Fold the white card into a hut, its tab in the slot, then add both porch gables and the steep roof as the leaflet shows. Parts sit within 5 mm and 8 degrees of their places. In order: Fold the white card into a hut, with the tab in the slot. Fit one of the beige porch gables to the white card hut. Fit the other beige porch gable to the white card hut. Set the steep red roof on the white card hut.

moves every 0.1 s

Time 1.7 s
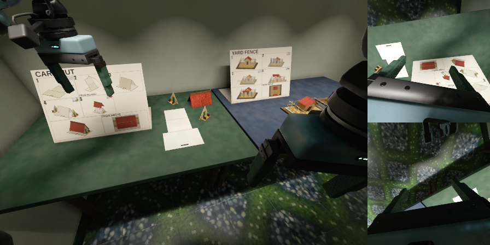C541 R546556274500600500401500514110e621514259 L438545332500600499401500513110e386510280

hold
B504499504
B513496514
B525493527
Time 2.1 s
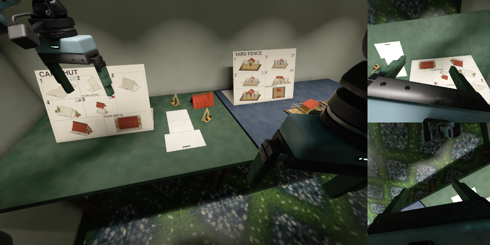C541 R546556274500600500401500514110e621514257 L438545332500600500401500513110e387510281

B537490539
B547488549
B555486558
B560485563
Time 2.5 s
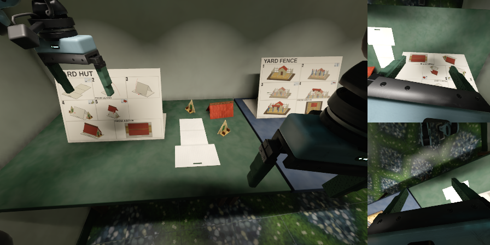C541 R546556274500600500401500514110e621514253 L438545332500600500401500513110e386510280

B560485563
B559485562
B554487558
B547488551
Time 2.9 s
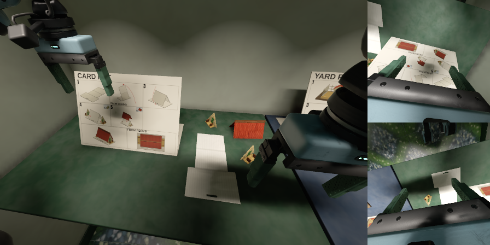C541 R546556273500600499401500514110e621514254 L438545332500600499401500513110e386510279

B537490539
B527493528
B514497515
hold
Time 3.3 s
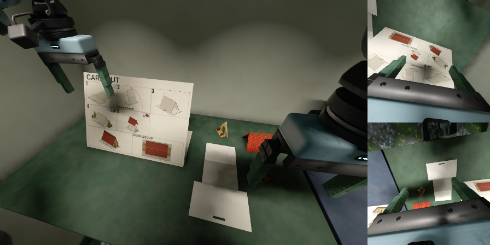C541 R546556273500600499401500514110e621514258 L438545332500600499401500513110e386510279

hold
hold
hold
hold
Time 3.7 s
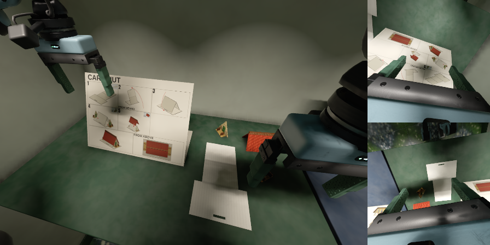C541 R546556273500600500401500514110e621514259 L438545332500600499401500513110e386510280

hold
hold
R502510512500510500497 L512509493497493500489
R503522526500521500492 L524520486494486500473
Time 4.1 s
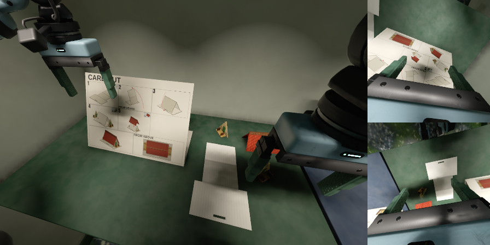C541 R547559277500600500403500525102e621515260 L442548330500600496400500506099e387510281

R504530536500528500500 L533528482491482499500
R505535541500533499496e496513510 L539532479490478498475e513502512
R505537543500535499500e495513511 L542533477490476498500
R505538544500536500500e493513512 L544534476489476497482
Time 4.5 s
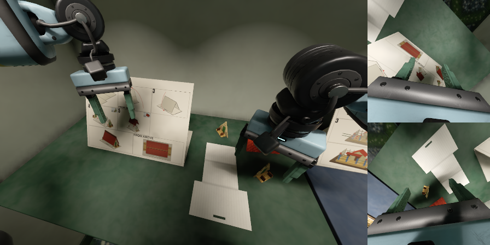C541 R549575295500600498427502569098e619521264 L459562320505598483404500472060e392512286

R505537545501536500500e492515513 L544533477489476496500
R505537545501536499500e489516515 L544534477490476495491
R505538545500537499500 L545534477491476494500
R505538545500536500497 L545533478491475493500
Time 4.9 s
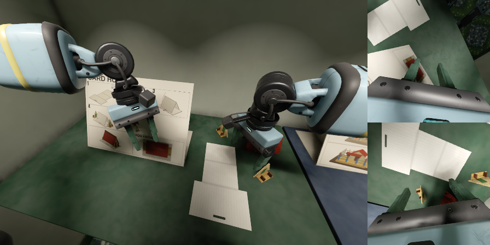C541 R551591315501600497474503597098e614528271 L479577310520594473420500440044e398516291

R504536543501534500500 L546533479492475492500
R504533539501532500500 L546534479493476491500e510513510
R503525530501525500500 L546533480494476490500e513511510
R502517521500517500500 L546532481495475490500e514509510
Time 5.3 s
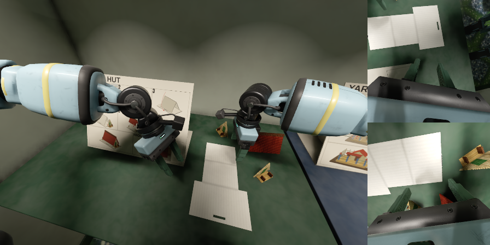C541 R553604330500600497517503599095e607536277 L499592301542587475448500415044e403522296

R500509512501509500500 L543531482496477490500e518506510
R499504505501504500500 L539528484496479490500
L531521488497483492500
L521514492499489494500
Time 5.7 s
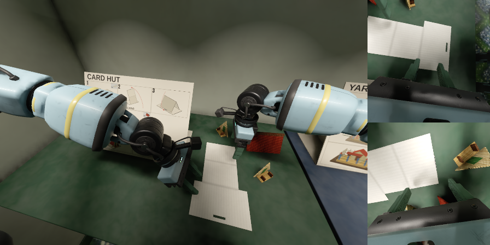C541 R553605332500600497523503597095e605537278 L514602294558580484474500403044e413522300

L511508495499494497500
L504503498
hold
L500500501501500499500
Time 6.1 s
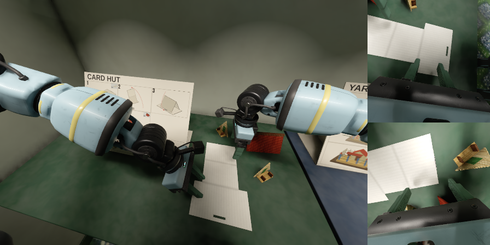C541 R553605332500600498523502597095e605537278 L516604293560579486477500403044e417520301

hold
hold
R494507493 L496507495
R489514488e499502500 L493514491e499502501
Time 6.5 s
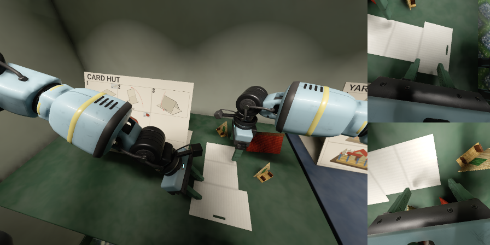C541 R551607330500600497523503597095e605538278 L515606292560579486477500403044e417520301

R492515491 L494515493e500507502
R497513497 L497513497e499511503
R500511499 L500510499e498513503
R500506501 L501506501500499500500e498510502
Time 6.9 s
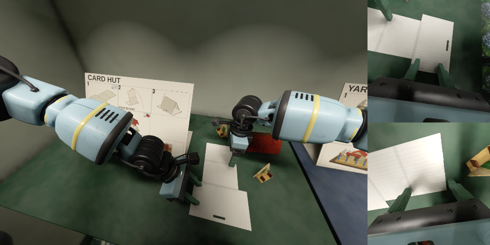C541 R550613328500600497523503597095e605540279 L514612291560579486478500403044e417525302

R500504500 L500504500
hold
hold
R499501497 L500504500
R499501494 L500505500
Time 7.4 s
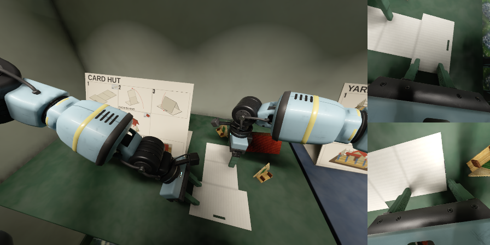C541 R550613328500600498523502597095e605540279 L514612291561578487478500402044e416527303

R499501494
R500501496
R499500498
R499498498 L500505501500500501500
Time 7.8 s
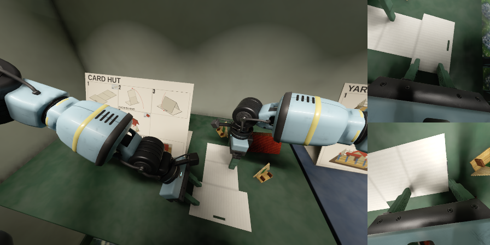C541 R549613327500600498523502597096e606540278 L514612291561578486478500402044e416527303

R500495499
R501494500
R501496503
R501501505
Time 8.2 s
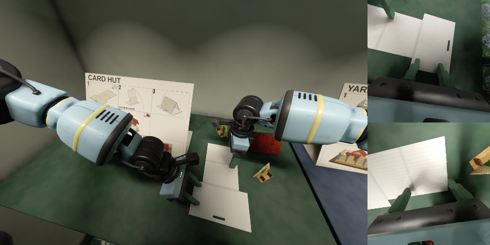C541 R549611327500600498523502597095e606539278 L514612291561578486478500402044e416527303

R500505503
R500506500
hold
R501501501500501500500
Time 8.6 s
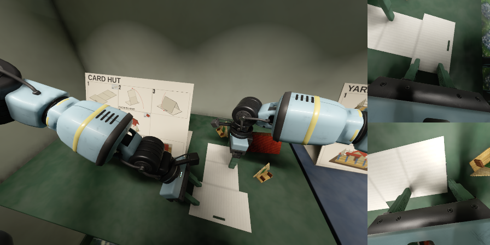C541 R549613327500600497523503597095e606540279 L514612291561578486478500402044e416527303

hold
hold
R502501495500502500500
R503501490500503500500
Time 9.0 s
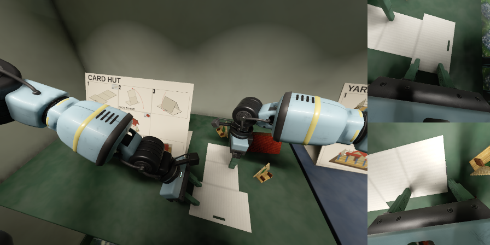C541 R550613327500600498525502597095e606540278 L514612291561578486478500402044e416527303

R503500492
R500500495
R499498497
R498496498499500501500
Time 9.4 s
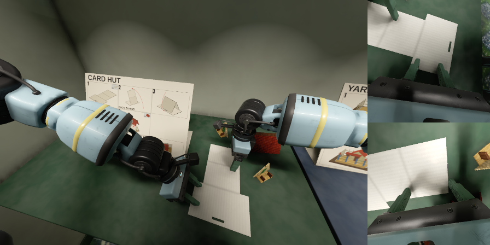C541 R551613324500600498526502597095e608540277 L514612291561578486478500403044e416527303

R499493499
R500491499
R500488498
R499486497
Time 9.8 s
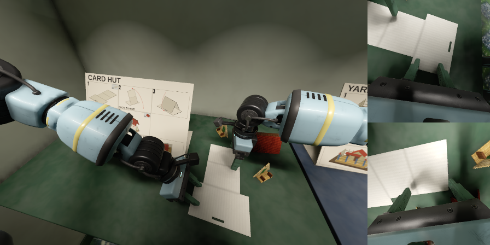C541 R550609324499600497526503596095e609538276 L514612291561578486478500403044e416527303

R498483495
R498482492
R497482490
R497483489
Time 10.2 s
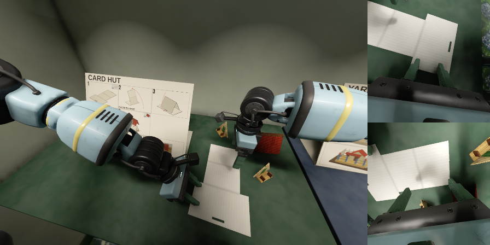C541 R549601320499600498526503597095e610534275 L514612291561578486478500403044e416527303

R496484487
R496486485e504489495
R496491485e503491496
R496497485e503496497
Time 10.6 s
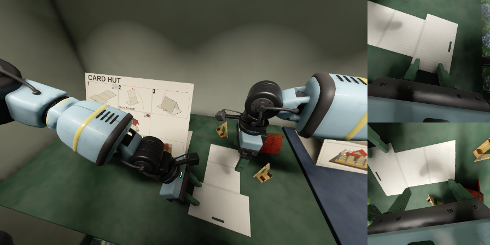C541 R547595314499600498526502597095e612530273 L514612291561578486478500402044e416527303

R496500485e503497497
R496500487e502498498
R497501491
R499500496
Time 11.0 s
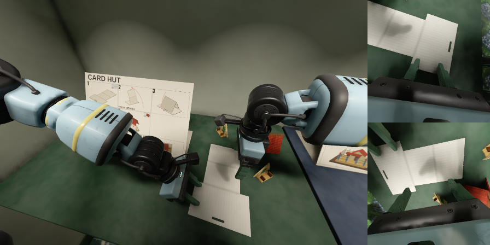C541 R546594308499600498526503596095e613529272 L514612291561578486478500402044e416527303

hold
hold
hold
R505506512500501500500
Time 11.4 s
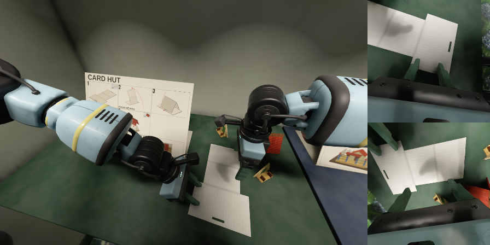C541 R546595308499600497526503596095e613529272 L514612291561578486478500402044e416527303

R511512525500502500500
R514516532500503500500
R515518534500503500500
R512521528500502500500
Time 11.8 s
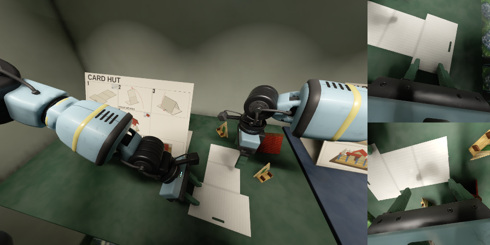C541 R552602322499600497530503595095e611534274 L514612291561578486478500402044e416527303

R509523519500502500500
R504524508
R501522501
R500515499e499503501
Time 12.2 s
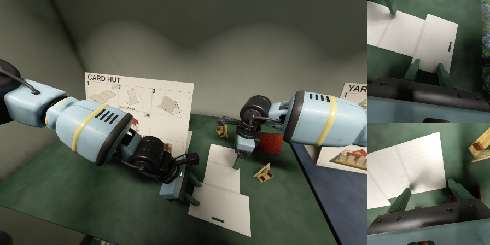C541 R553611324499600497532503595095e610540276 L514612291561578486478500402044e416527303

R500509499
R499504500
R500503500
hold
hold
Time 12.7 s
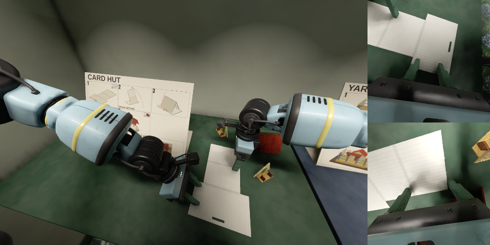C541 R553613324499600498532503595095e610539276 L514611291561578486478500402044e416527303

R500502498
R499502496
R498501495
R499501496
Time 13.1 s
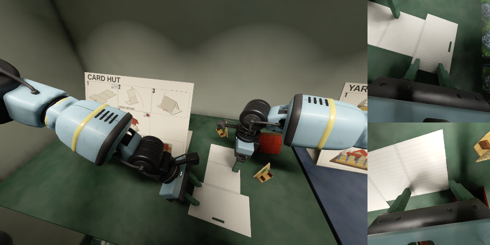C541 R553613323499600498532502595096e610539275 L514611291561578486478500403044e416527302

R498500497
R498498498
R498495498
R498494498
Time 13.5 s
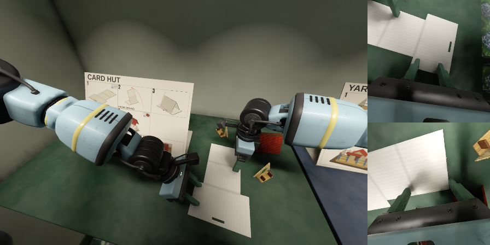C541 R553611323499600498532502595096e610539275 L514611291561578486478500403044e416527302

R499497500
R499501502
R499504502
R500505501
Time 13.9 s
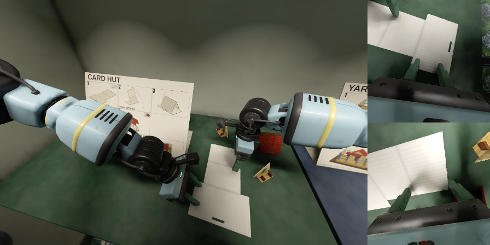C541 R553612324499600497532503595095e610539276 L514611291561578486478500403044e416527303

R501504500
hold
hold
R500501499
R500501497
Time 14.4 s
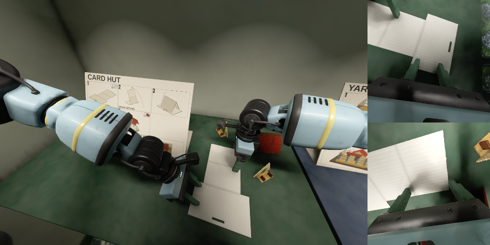C541 R553613323499600498532503595096e610540276 L514611291561578486478500403044e416527303

R500501496500501500500
R499500496
R498498497
R498496498
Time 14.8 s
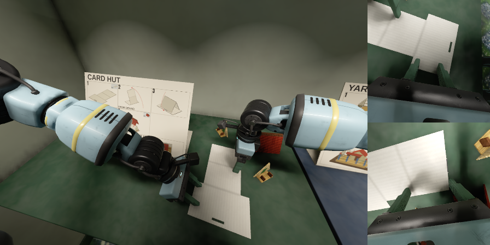C541 R553612322499600498533502594096e611539275 L514611291561578486478500403044e416527303

R498493498
R497491497
R497488496
R496485494
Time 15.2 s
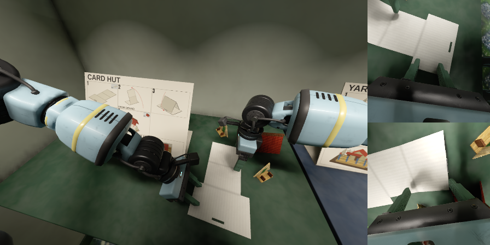C541 R553607322499600498533502594096e611537274 L514611291561578486478500403044e416527303

R496483492
R495482490
R494482487
R493482485
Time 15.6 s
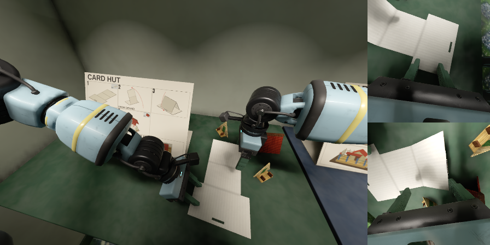C541 R551599318499600499533502594095e613533273 L514611291561578486478500403044e416527303

R494484484
R494486484
R494491485e503491496
R494496485
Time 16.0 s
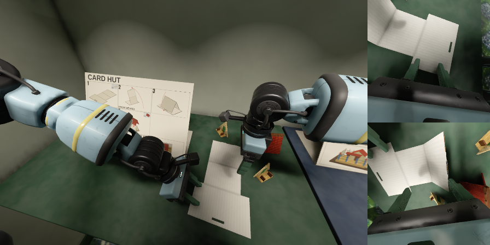C541 R549594311499600498532502595095e614530271 L514612291561578486478500403044e416527303

R495500485
R496501487
R497500492
R498500497
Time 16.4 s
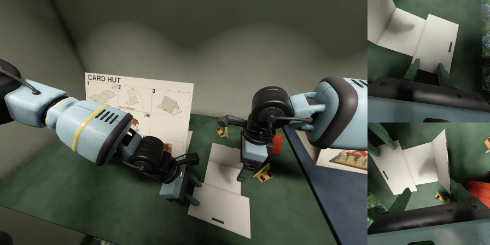C541 R547594306499600498532502595095e615529271 L514612291561578486478500403044e416527303

R499500499
hold
hold
hold
R501510501500501500489
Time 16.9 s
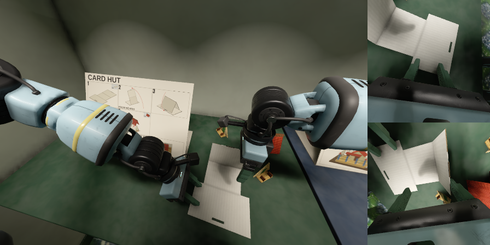C541 R547594306499600498532503595095e615529271 L514612291561578486478500403044e416527303

R501519500 L500504502
R499523494
R497520489
R496504488
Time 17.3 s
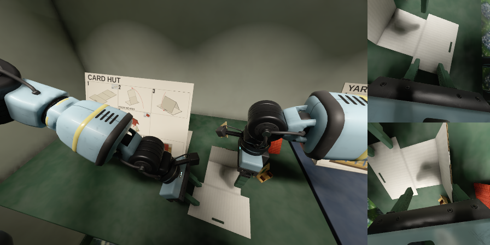C541 R547603303499600498533503594084e615534271 L514612291561578486478500403044e416527303

R496488488
R495478487e501484496
R494477484
R493478481
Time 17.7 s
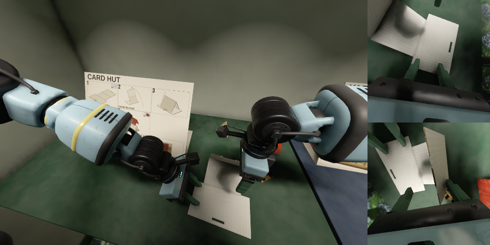C541 R544595297499600498533502594084e616528270 L514611291561578486478500402044e416526303

R492482478
R491488475
R490492473
R490497473
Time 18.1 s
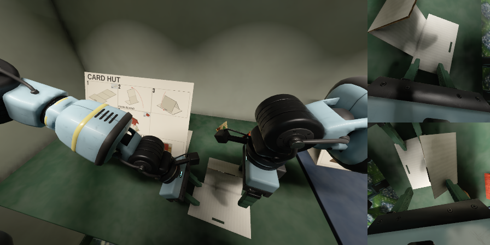C541 R541588286499600498533502594084e615524269 L514611291561578486478500402044e416526303

R490501474
R491504478e496495503
R493505483
R496504490
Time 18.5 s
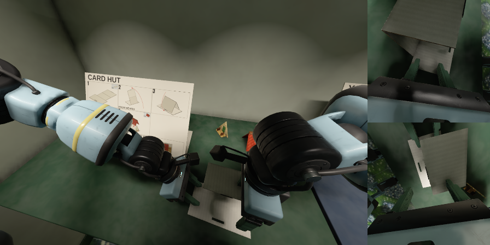C541 R537590276499600498533502594084e613523270 L514612291561578486478500402044e416527303

R499503496
hold
hold
hold
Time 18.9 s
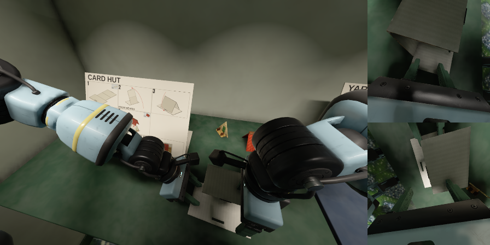C541 R537590275499600498533502594084e613523270 L514612291561578486478500402044e416527303

R501504500
R503507501500500500482
R504506504
R504503508500501500465
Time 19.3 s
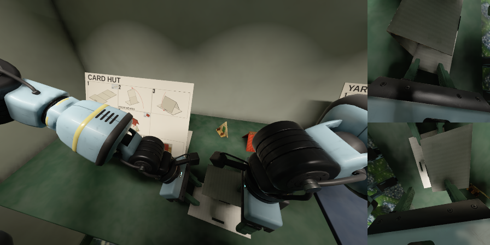C541 R537592276499600498533502594069e614525270 L514612291561578486478500402044e416527303

R504501510
R504500510499500500477
R504501510
R503501510500500500479
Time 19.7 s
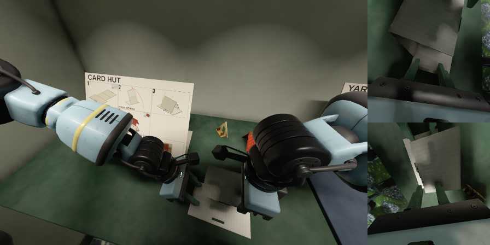C541 R539592280499600497534503594031e615526270 L514612291561578486478500402044e416527303

R503501510
R503500509
R503494508500500500506
R503489507500500500539
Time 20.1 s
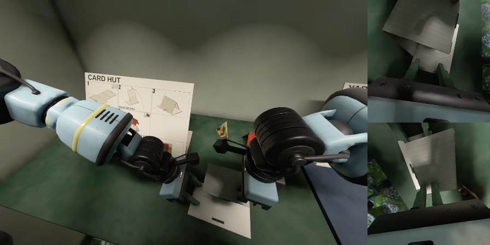C541 R540592283499600497534503594014e616526269 L514612291561578486478500402044e416527303

R505491512
R506496517500500500540
R507499519500500500540e501500499
R506501516500500500535e501499499
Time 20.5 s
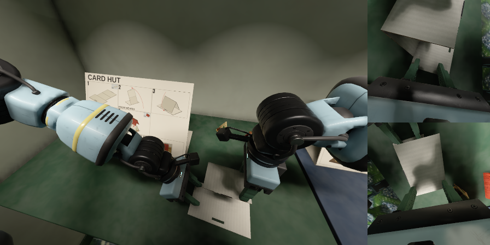C541 R543589290499600497534503594072e616525268 L514612291561578486478500402044e416527303

R501507502
R495513487
R492516479500500500494
R492516478500500500483
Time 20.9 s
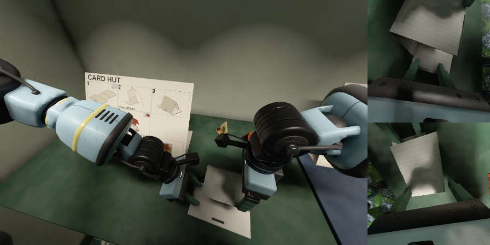C541 R541593286499600497534503594091e616527269 L514612291561578486478500402044e416527303

R493517482
R495518488500500500494
R497517492
R499514495e497505503
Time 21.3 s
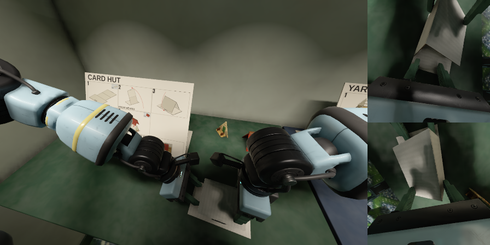C541 R539601280499600498534502594071e614530271 L514611291561578486478500402044e416527303

R500510499e500503501
R500506501e499502501
hold
hold
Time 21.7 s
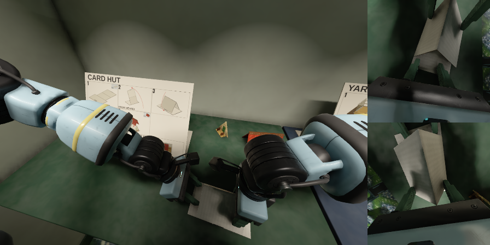C541 R539604279499600497534503594070e614531272 L514612291561578486478500402045e416527303

hold
R501505502
R502509503
R502511504
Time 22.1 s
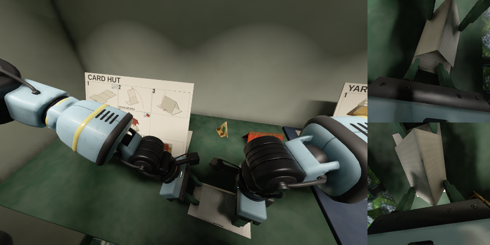C541 R539605280499600497534503594071e614533272 L514612291561578486478500402045e416527303

R502510504
R501507503
R500504502
R500504502
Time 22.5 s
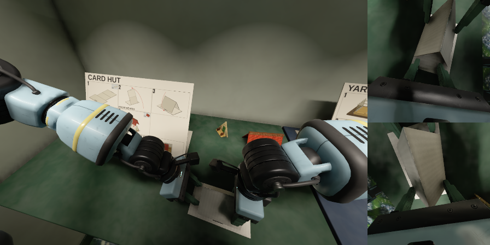C541 R540608281499600497534503594072e614534272 L514612291561578486478500402045e416527303

hold
R501501502
R501499502
R500498501
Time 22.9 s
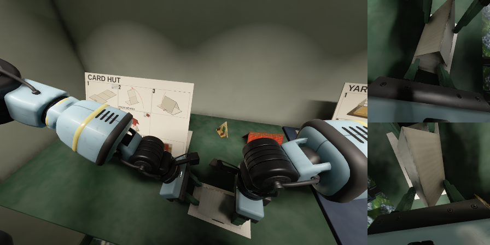C541 R540608281499600497534503594071e614534272 L514612291561578486478500402045e416527303

hold
R500499500
hold
hold
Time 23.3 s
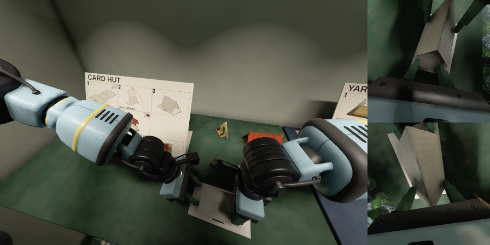C541 R540607281499600497534503594070e614534272 L514612291561578486478500402045e416527303

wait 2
R500501500
R500502500
R500503500
R500504501
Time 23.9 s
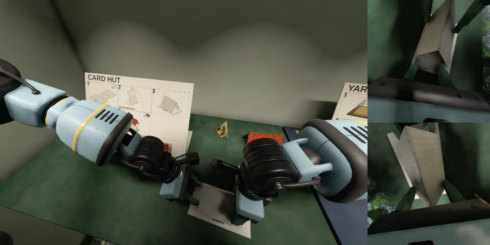C541 R540608281499600498534503594071e614534272 L514612291561578486478500402045e416527303

hold
R500499501
R500496500
R500495500
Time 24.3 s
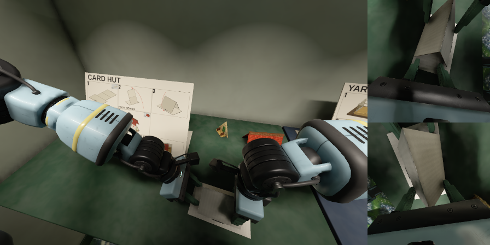C541 R540607281499600497534503594070e614534272 L514612291561578486478500402045e416527303

R501497501
hold
R500500500
hold
hold
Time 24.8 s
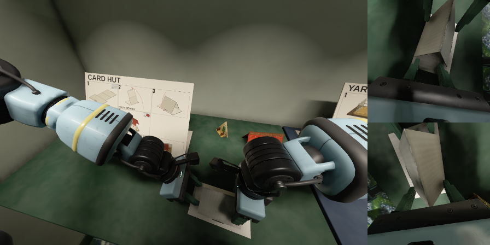C541 R540607281499600498534503594070e614534272 L514612291561578486478500402045e416527303

R500491500 L497497501
R500480501 L492489502
R500472501e501481495 L485479504501500502500
R501468500500501500500 L476475506502500505500
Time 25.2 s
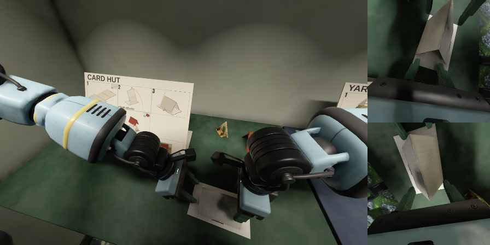C541 R540599281499600497534503594070e615529270 L510607292559579487478500402044e411524300

R505468503500504500500 L464475507502500509500
R512472508500508500495 L454477510503500513500
R522480516500516500500 L447480511503500517500e464491478
R532488522500523499497 L443481511503500519500e467500479
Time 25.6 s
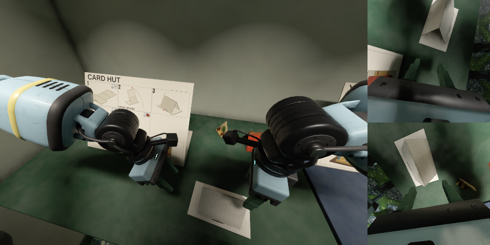C541 R545587285499600498546502589065e620523265 L491596296544589491478500402044e397518292

R541495528501528499500 L441481513504500520500e468503479
R546500530501531499500 L441482513504500520500e475503481
R545503529501531499500 L443482512504500520500e478501482
R541507527501528499500 L447482512504500519500e482502485
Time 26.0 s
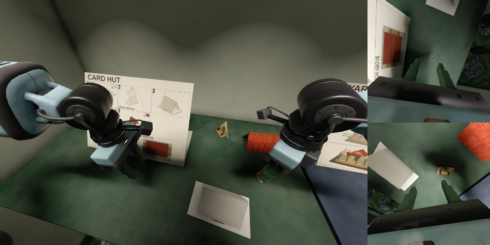C541 R564586297499600499580501559062e628525255 L466588301517599496478500402044e384519282

R531514521501521499500 L458486510503500515500e487505490
R520519514501514499500 L471491507502500510500
R510519507500507499500 L484496504501500506500
R502515502 L494498501
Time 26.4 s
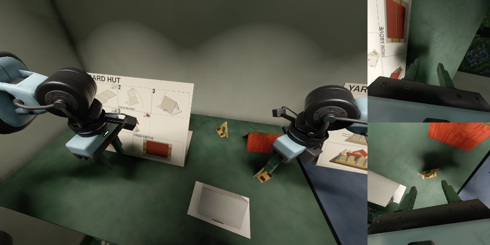C541 R574593304500600500592500539062e631529253 L452584304501600500478500402044e380521279

R500510500
hold
R500501500
hold
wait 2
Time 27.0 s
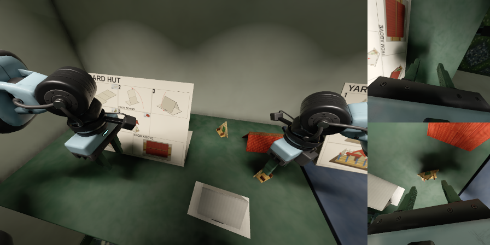C541 R574596304500600500592500539062e631530253 L452584304500600500478500402044e380520279

R500513500
R501525499
R501531499500501500500e501512502
R501530500e499509504
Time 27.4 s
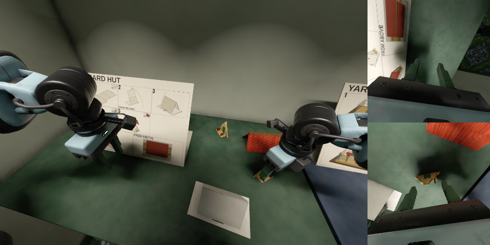C541 R574605304500600500592500539062e631534254 L452584304500600500478500402044e380520279

R500523500
R500514500
R500506500
R500502500
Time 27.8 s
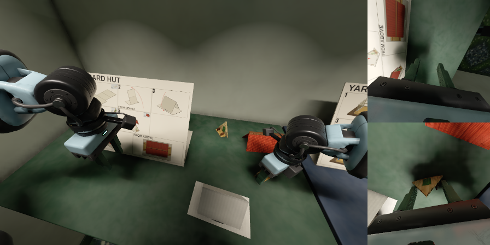C541 R574611304500600500592500538062e630536255 L452583304500600500478500402044e380520279

hold
R500500500500500500472
hold
hold
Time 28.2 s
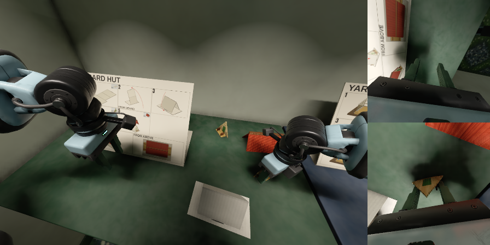C541 R574611304500600500592500538040e630536255 L452583304500600500478500402044e380520279

hold
R500499500
R500496500
R500491500
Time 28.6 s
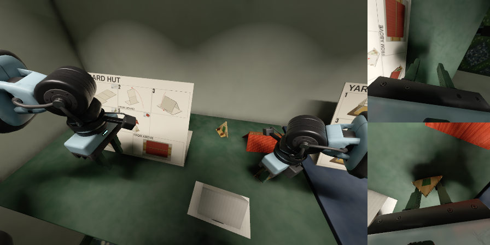C541 R574611304500600500592500538037e630536255 L452583304500600500478500402044e380520279

R500486500
R500483500
R500487500
R500495500
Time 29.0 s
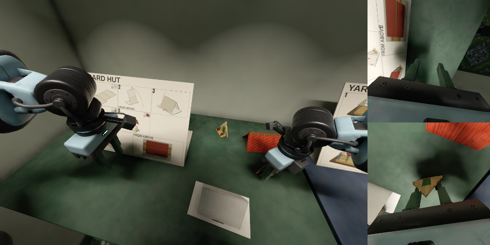C541 R574605304500600500592500538037e631534254 L452583304500600500478500402044e380520279

hold
hold
hold
R491499488500489500500
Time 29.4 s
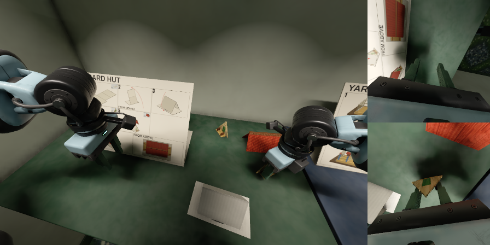C541 R573604303500600500592500540037e631534254 L452583304500600500478500402044e380520279

R481499475500478500500
R474499466500470500500e500496500 L500500500
R470499461500466500500e495495505
R469500461500465500500e494497508
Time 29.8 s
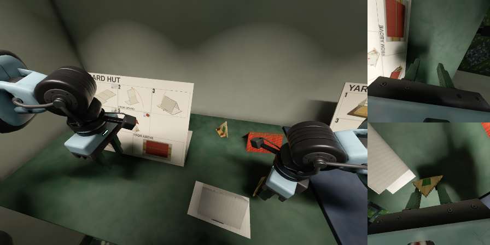C541 R562604288500600501563499578037e630532255 L452583304500600500478500402044e380520279

R470502464499468500500e490498513
R475506472499475500500
R481509481499483500500
R488509491500491501500
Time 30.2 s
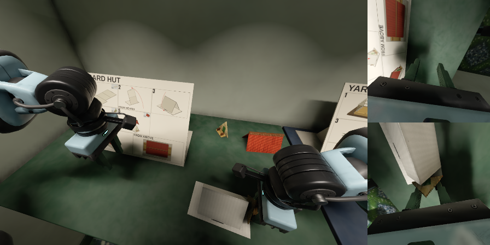C541 R552607277500600500534500594037e625533261 L452584304500600500478500402044e380520279

R494508498500497501500
R497505500
R499502501
R499501501500500500500
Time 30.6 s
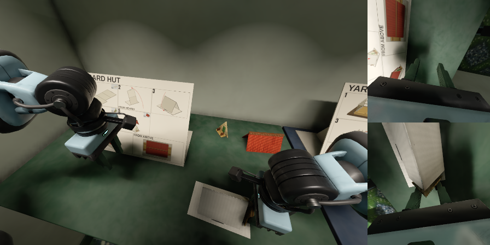C541 R551609277500600500533500595037e624534263 L452584304500600500478500402044e380520279

hold
hold
hold
R499503501
R497506501
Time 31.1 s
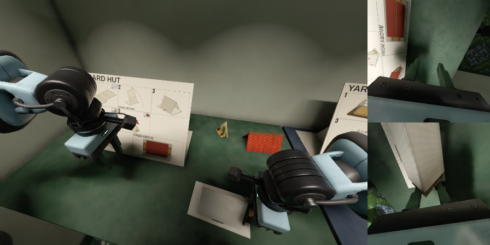C541 R550610277500600500532500595037e624535263 L452583304500600500478500402044e380520279

R497507501
R499505501
R500503500
R500503500
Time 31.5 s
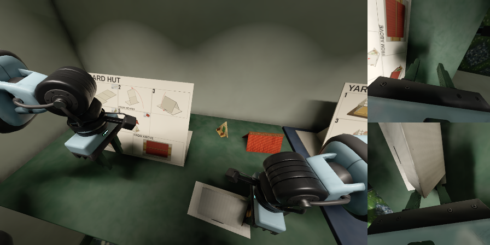C541 R550611278500600500532500595037e623536264 L452583304500600500478500402044e380520279

hold
hold
R500502500500500500497
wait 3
R500500500
R500499500
R499498500
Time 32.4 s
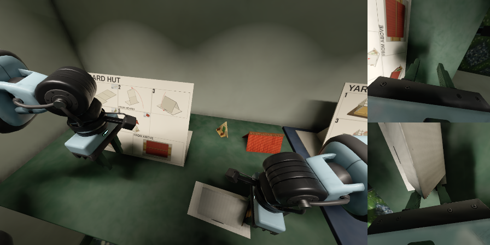C541 R549611277500600500532500595037e623536264 L452583304500600500478500402044e380520279

R498499501
R497500501
R497500501
R499501501
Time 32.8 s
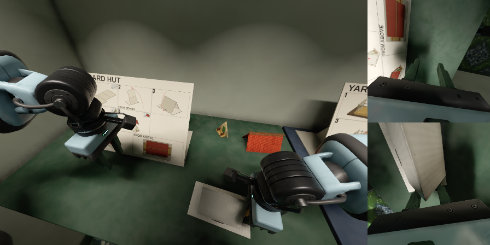C541 R548611278500600500532500595037e622536265 L452583304500600500478500402044e380520279

R500502500
hold
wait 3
R500500500500500500518
hold
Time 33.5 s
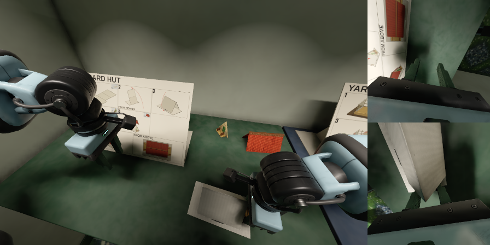C541 R548612278500600500532500595042e622536265 L452583304500600500478500402044e380520279

hold
hold
R500496500
R500488500
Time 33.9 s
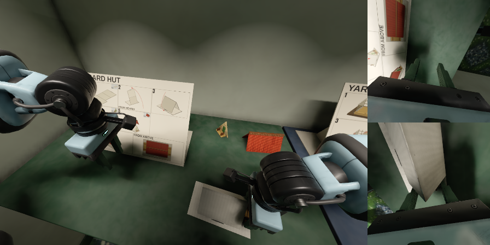C541 R548611278500600500532500595055e622536265 L452583304500600500478500402044e380520279

R500478500e500484497 Le500500500
R500468500
R499463503
R499462509500498500500
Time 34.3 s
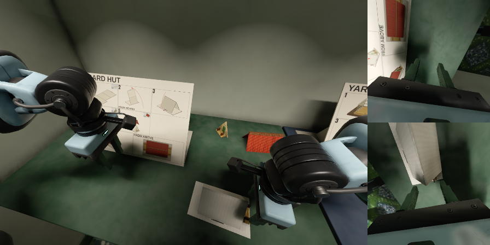C541 R548598278500600500532500595055e623529263 L452584304500600500478500402044e380520279

R499469521500495500503
R499480536499492500500e491491506
R499489551499489499500e486496513
R498496560500487499500e480502519
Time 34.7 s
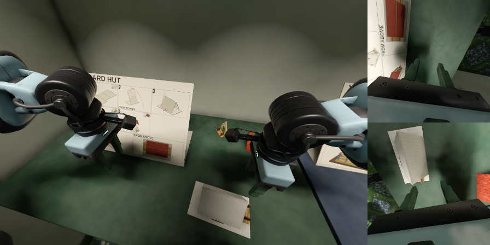C541 R548588294500600500521500598058e619524266 L452584304500600500478500402044e380520279

R498500563501485500503e478504520
R498501566501485500500
R498501565501485500500
R497501565501485500500
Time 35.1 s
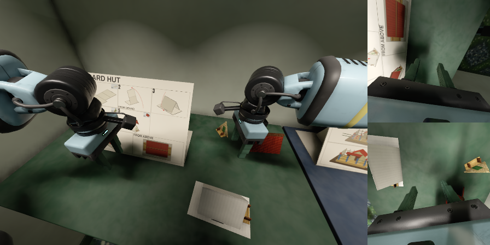C541 R547588321500600500499500600061e608527275 L452583304500600500478500402044e380520279

R498501562501486499500
R498501557501487499500
R498502551501489500500
R499508546501490500500
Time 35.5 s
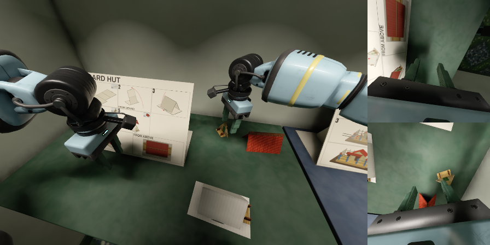C541 R546588347499600500479500598061e591531284 L452583304500600500478500402044e380520279

R499514538501491499500
R499516525501494499500
R500515511
R501511504
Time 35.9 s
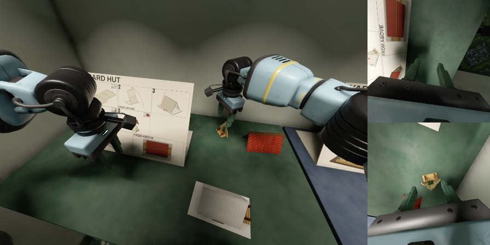C541 R545594358500600500471500596061e579537288 L452583304500600500478500402044e380520279

R501505502
hold
hold
hold
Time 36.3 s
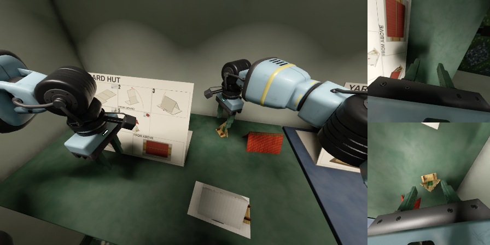C541 R545595359500600500471500596061e578538288 L452583304500600500478500402044e380520279

hold
R499513500
R497525501
R497531501
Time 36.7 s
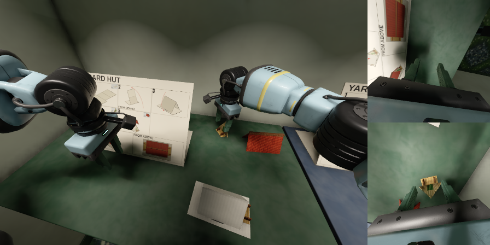C541 R545602359500600500471500596061e577541289 L452583304500600500478500402044e380520279

R499529501
R500523500
R500514500
R500506500
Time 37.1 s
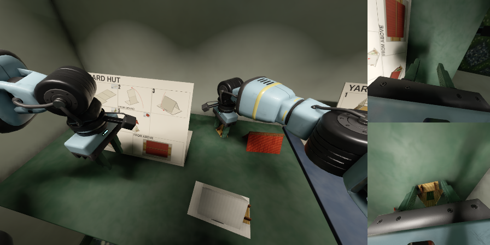C541 R545611359500600500471500596061e576546289 L452583304500600500478500402044e380520279

hold
hold
R500500500500500500473
hold
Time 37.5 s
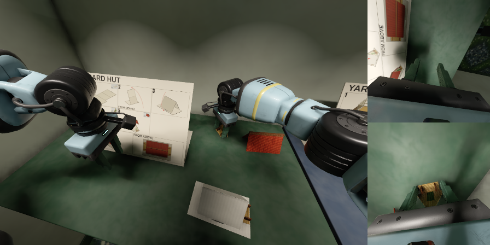C541 R545611359500600500471500596049e576546289 L452583304500600500478500402044e380520279

hold
hold
R500499500
R500495500
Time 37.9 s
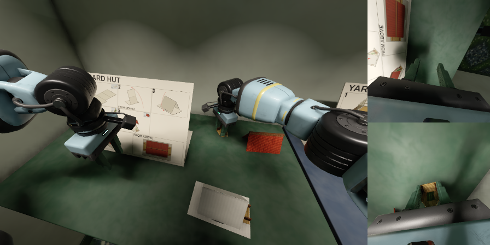C541 R544611359500600500471500596037e576546289 L452583304500600500478500402044e380520279

R500491500
R500486500
R500483500
R500488500
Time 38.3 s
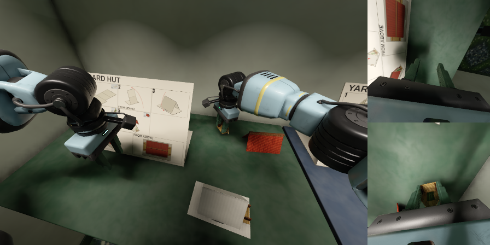C541 R545605359500600501471499596037e577543289 L452583304500600500478500402044e380520279

R499495499
hold
R500499500
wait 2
R500487500
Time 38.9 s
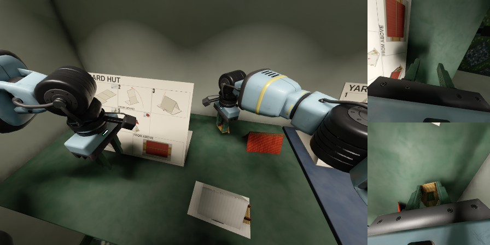C541 R544604359500600500471500596037e577542289 L452583304500600500478500402044e380520279

R500473500
R500462500
R500458500
R500455500
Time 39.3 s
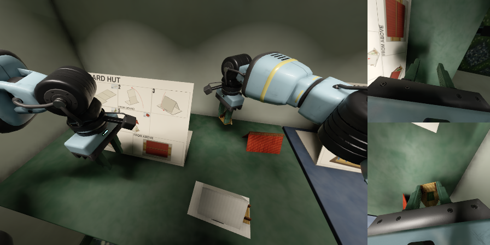C541 R545589359500600501471499596037e577535288 L452583304500600500478500402044e380520279

R499454499499501500500
R497458495499502500500e494476496
R492464488500503500500e504477494
R486475476500507500500e517480492
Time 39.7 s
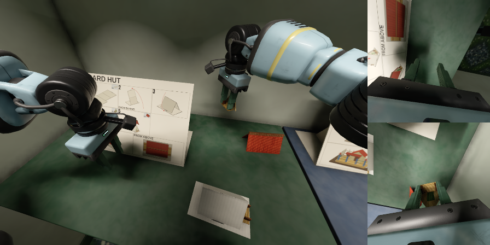C541 R543571356500600500473500596037e576525287 L452584304500600500478500402044e380520279

R480486464500510500500
R473493455500512500500
R469499448500514500500
R467500446500515501500
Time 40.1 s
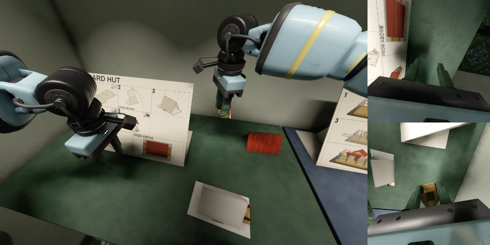C541 R532567337501600501491500600037e586519283 L452584304500600500478500402044e380520279

R468500447500515501500
R468501447499514501500e502486494
R467501446499514501500e498486495
R467501446499515501500e492487497
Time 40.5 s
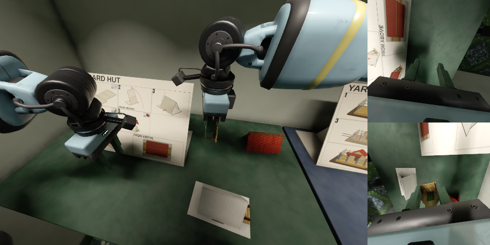C541 R518567314500600501513499599037e587513280 L452583304500600500478500402044e380520279

R469502449500514500500
R474509457500511500500
R480518467499509501500
R488528481499505501500
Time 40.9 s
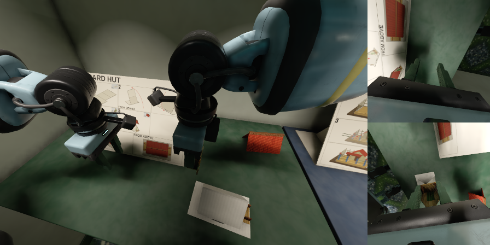C541 R507571295500600501530499595037e582510280 L452583304500600500478500402044e380520279

R494537491
R498541497500501500500
R500543500e496519508
R501543500e497518507
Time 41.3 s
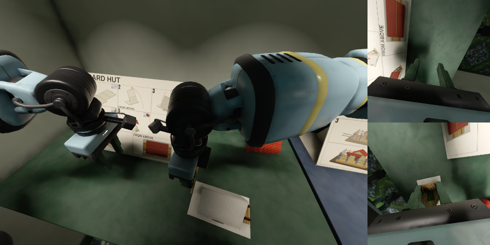C541 R505588292500600500532500595037e580517284 L452583304500600500478500402044e380520279

R501542500e496520507
R503537499e498520506
R504532499e501516504
R505522499
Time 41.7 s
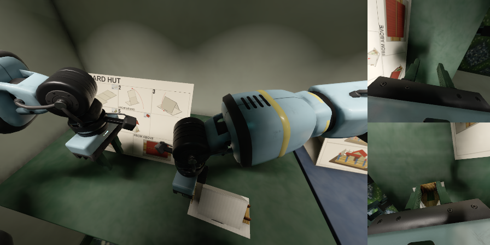C541 R506605292500600500532500595037e579526286 L452584304500600500478500402044e380521279

R504514498
R503506499
R501503500
R500501500
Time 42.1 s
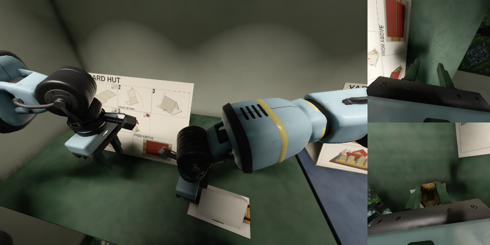C541 R508609292500600500533500595037e580528287 L452584304500600500478500402044e380520279

R500500500
hold
hold
R504503498
R506506497
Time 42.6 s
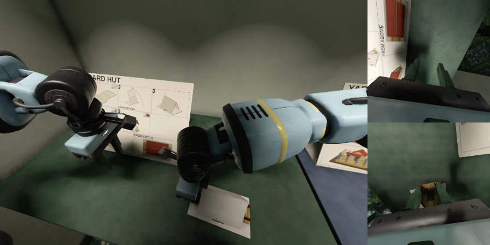C541 R508609291500600500532500595037e581528287 L452584304500600500478500402044e380520279

R505507498
R502505500
R500504500
R500504500
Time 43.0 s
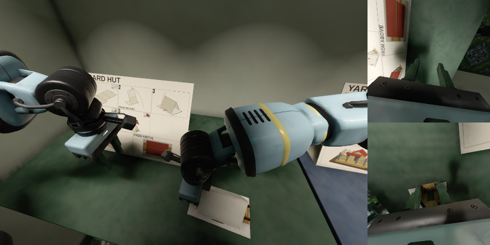C541 R510611291500600500532500595037e582529287 L452584304500600500478500402044e380520279

hold
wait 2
R500501500
R500499500
R502499499
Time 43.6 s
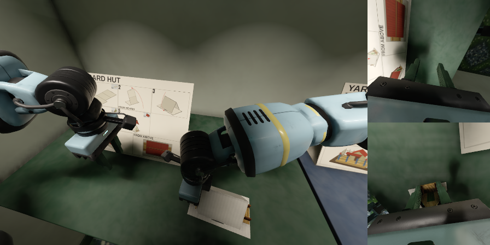C541 R510611291500600500532500595037e582529287 L452584304500600500478500402044e380520279

R504499498
R505500498
R505500498
R503501499
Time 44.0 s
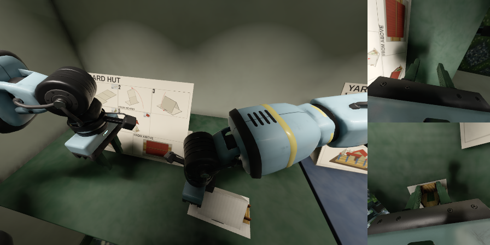C541 R512611290500600500532500595037e583529286 L452584304500600500478500402044e380520279

hold
R500501500
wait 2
R500501500500500500518
hold
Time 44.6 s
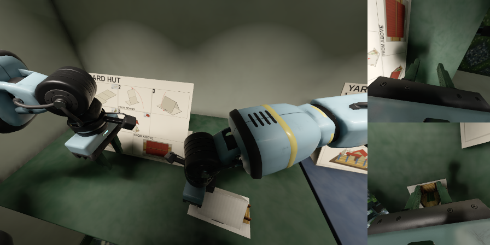C541 R512611290500600500532500595046e584529286 L452584304500600500478500402044e380520279

hold
hold
R500495500
R500488500
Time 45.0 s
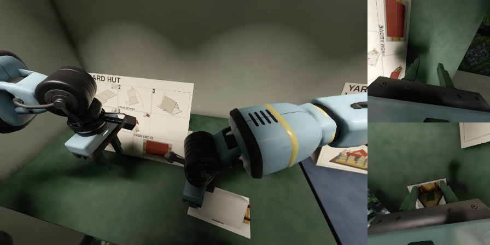C541 R512610290500600500532500595055e584528286 L452584304500600500478500402044e380520279

R500478500
R500469500
R502464502e505479493
R506462504e509479491
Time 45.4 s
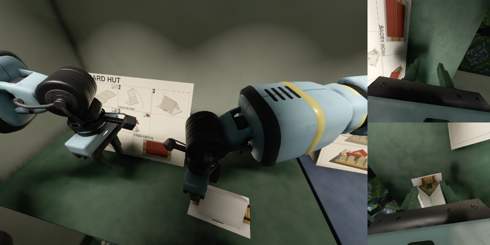C541 R512596291500600501532499595055e586522284 L452584304500600500478500402044e380520279

R516468511499499500495e518484489
R529478519499497500500
R540487528500496500493
R548495533500496500500
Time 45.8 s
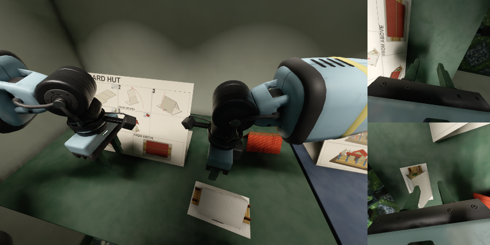C541 R526587300500600500528500596044e597518278 L452583304500600500478500402044e380520279

R552498535500496499495
R553499535500496499500
R552499535500496500500e525508486
R553499536500495500500e521507487
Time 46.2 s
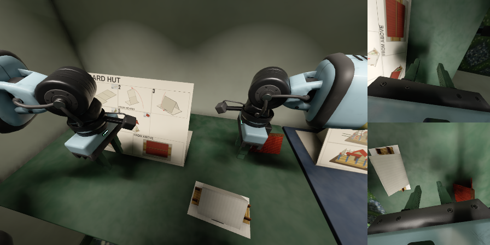C541 R550587316499600500522500598039e611522272 L452583304500600500478500402044e380520279

R554498537500495499500e515505490
R552499536500496499500
R551498535501496499497
R549499533501495500500
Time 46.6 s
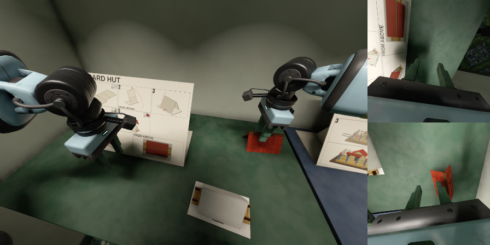C541 R573586332500600500515500599036e616525268 L452583304500600500478500402044e380520279

R543499529500496500500
R531499521500497499500
R518499513
R507499506
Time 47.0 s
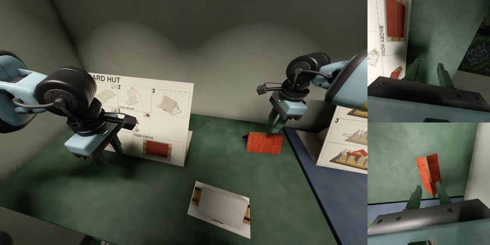C541 R585586340500600500512500599036e616528269 L452583304500600500478500402044e380520279

R502499502
hold
hold
hold
R499514502
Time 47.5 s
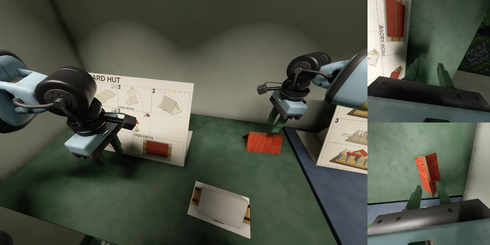C541 R585586340500600500512500599036e616528269 L452583304500600500478500402044e380520279

R498527503
R499526502
R500517501
R500509500
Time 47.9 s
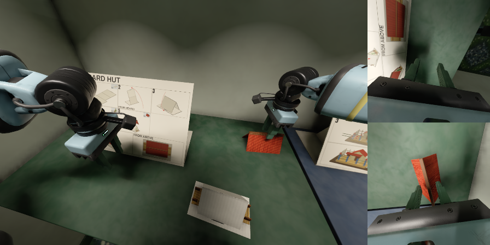C541 R585596341500600500512500599036e615532271 L452583304500600500478500402044e380520279

hold
hold
R500500500500500500471
hold
hold
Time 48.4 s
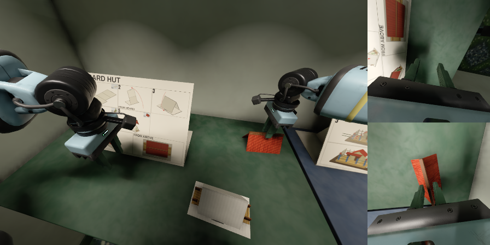C541 R585596341500600500512500599015e615533271 L452583304500600500478500402044e380520279

hold
R500499500500500500497
R500496500
R500491500
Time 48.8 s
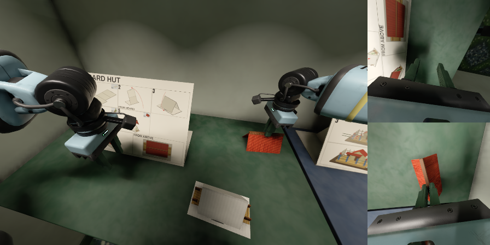C541 R585595341500600500512500599007e615532271 L452583304500600500478500402044e380520279

R500485500e499491499
R500483500e498489500
R499488500
R500495500
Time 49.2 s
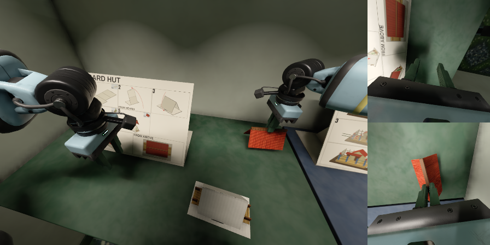C541 R585590341500600500512500599007e615529270 L452583304500600500478500402044e380520279

R500499500
hold
hold
R500486500
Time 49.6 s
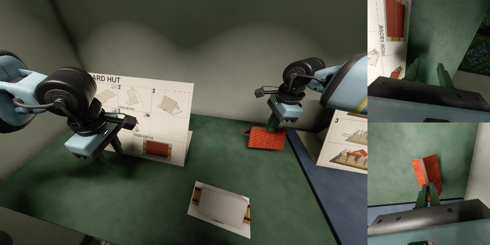C541 R585589341500600500512500599007e615529270 L452583304500600500478500402044e380520279

R499472499
R497464498
R494463494500501500500
R486468485500502500500
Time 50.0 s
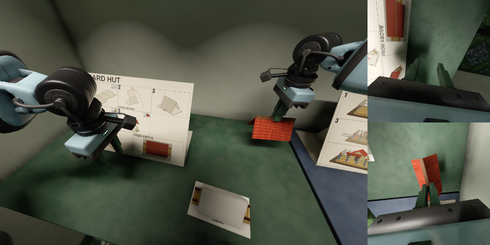C541 R582573339500600500513500599007e614523269 L452583304500600500478500402044e380520279

R477479475500503500500
R467490466500504500500e507488489
R460496459500504501500e507489489
R457499455500504501500e504490492
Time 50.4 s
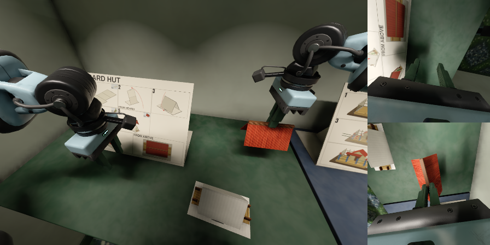C541 R568569323500600501518499598007e617517264 L452583304500600500478500402044e380520279

R456500454500505500500e500490495
R456500454499505500500e495489499
R456500455499505501500e492489502
R455500454499505501500e488487504
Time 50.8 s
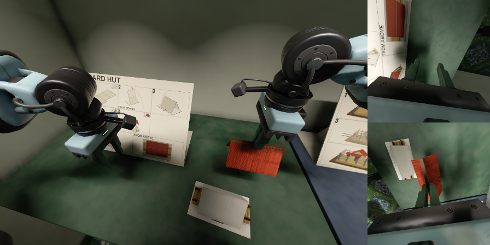C541 R548569303500600500525499597007e616513263 L452583304500600500478500402044e380520279

R456501455500505501500e483487507
R460505460500504501500e481489509
R466509465499504501500e480491510
R476518475499503500500
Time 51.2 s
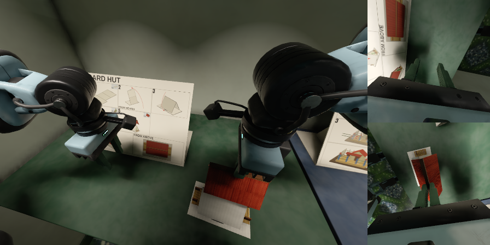C541 R533572286500600500532500595007e608507267 L452583304500600500478500402044e380520279

R486525486
R494528494
R499526499
R500520500
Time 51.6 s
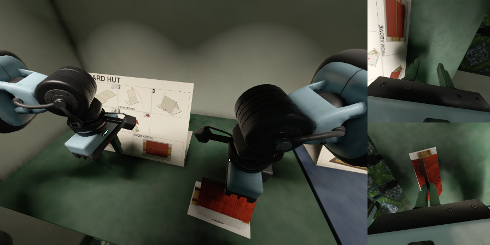C541 R530584284500600500532500595007e604511271 L452583304500600500478500402044e380520279

R500513500
R500507501
R500504500
hold
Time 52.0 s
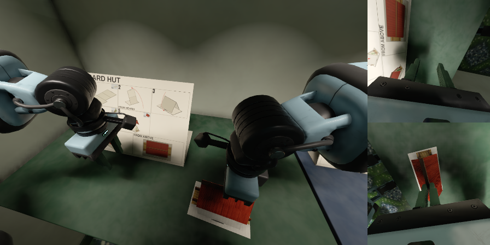C541 R530587284500600500532500595007e604514273 L452583304500600500478500402044e380520279

hold
hold
R500506501500501500500e499500501
R500512501e499502502
R499512501
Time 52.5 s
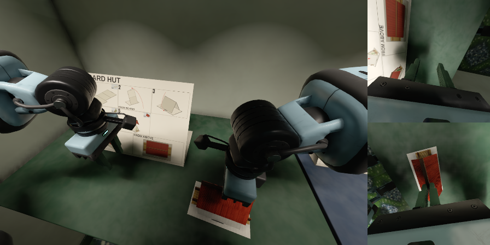C541 R530589284500600500533500594007e604514273 L452584304500600500478500402044e380520279

R499510500
R500506500
R500503500
R500503500
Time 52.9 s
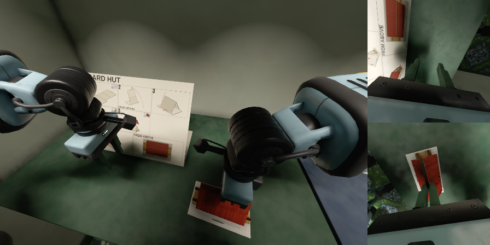C541 R530592284500600500533500594007e603515274 L452583304500600500478500402044e380520279

R500504500
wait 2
R501504500500500500520
hold
R500502500
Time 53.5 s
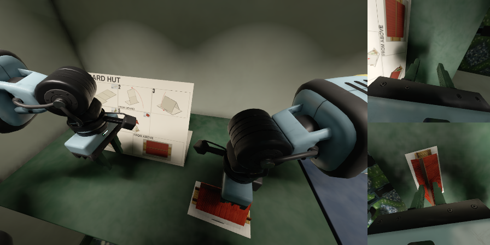C541 R530593284500600500533500594027e603516274 L452583304500600500478500402044e380520279

hold
R500496499
R501489499
R506480495
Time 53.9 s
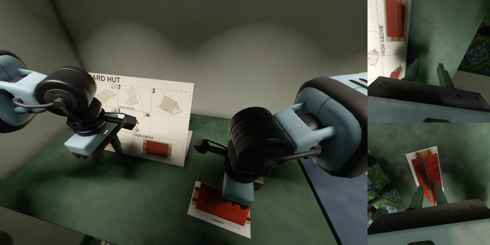C541 R530591284500600500533500594027e604515273 L452583304500600500478500402044e380520279

R513474488
R521471480
R528471473
R527475473e531498472
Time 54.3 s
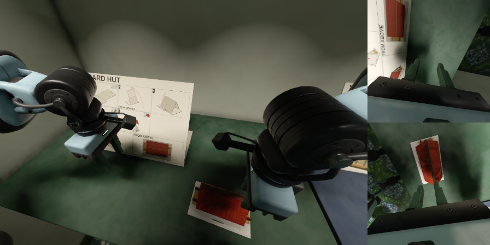C541 R539578276500600501533499594027e614510263 L452583304500600500478500402044e380520279

R521482479e525504479
R514489487499500500500
R507495494
hold
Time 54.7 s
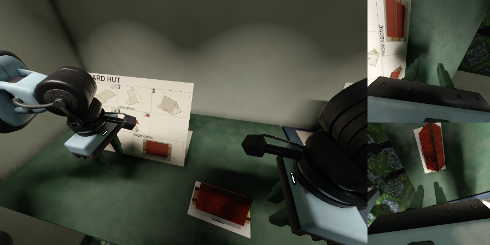C541 R546573269500600500533500595027e621511256 L452583304500600500478500402044e380520279

R500500500
hold
hold
hold
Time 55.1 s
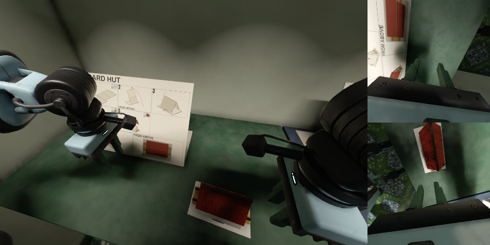C541 R546573269500600500533500595027e621511257 L452583304500600500478500402044e380520279

hold
hold
hold
hold
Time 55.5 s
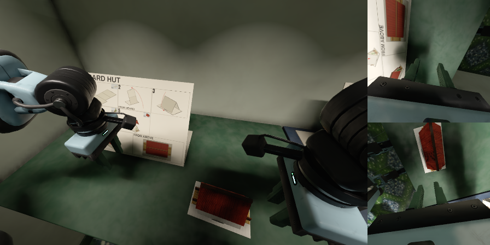C541 R546573269500600500533500595027e621511257 L452583304500600500478500402044e380520279

done
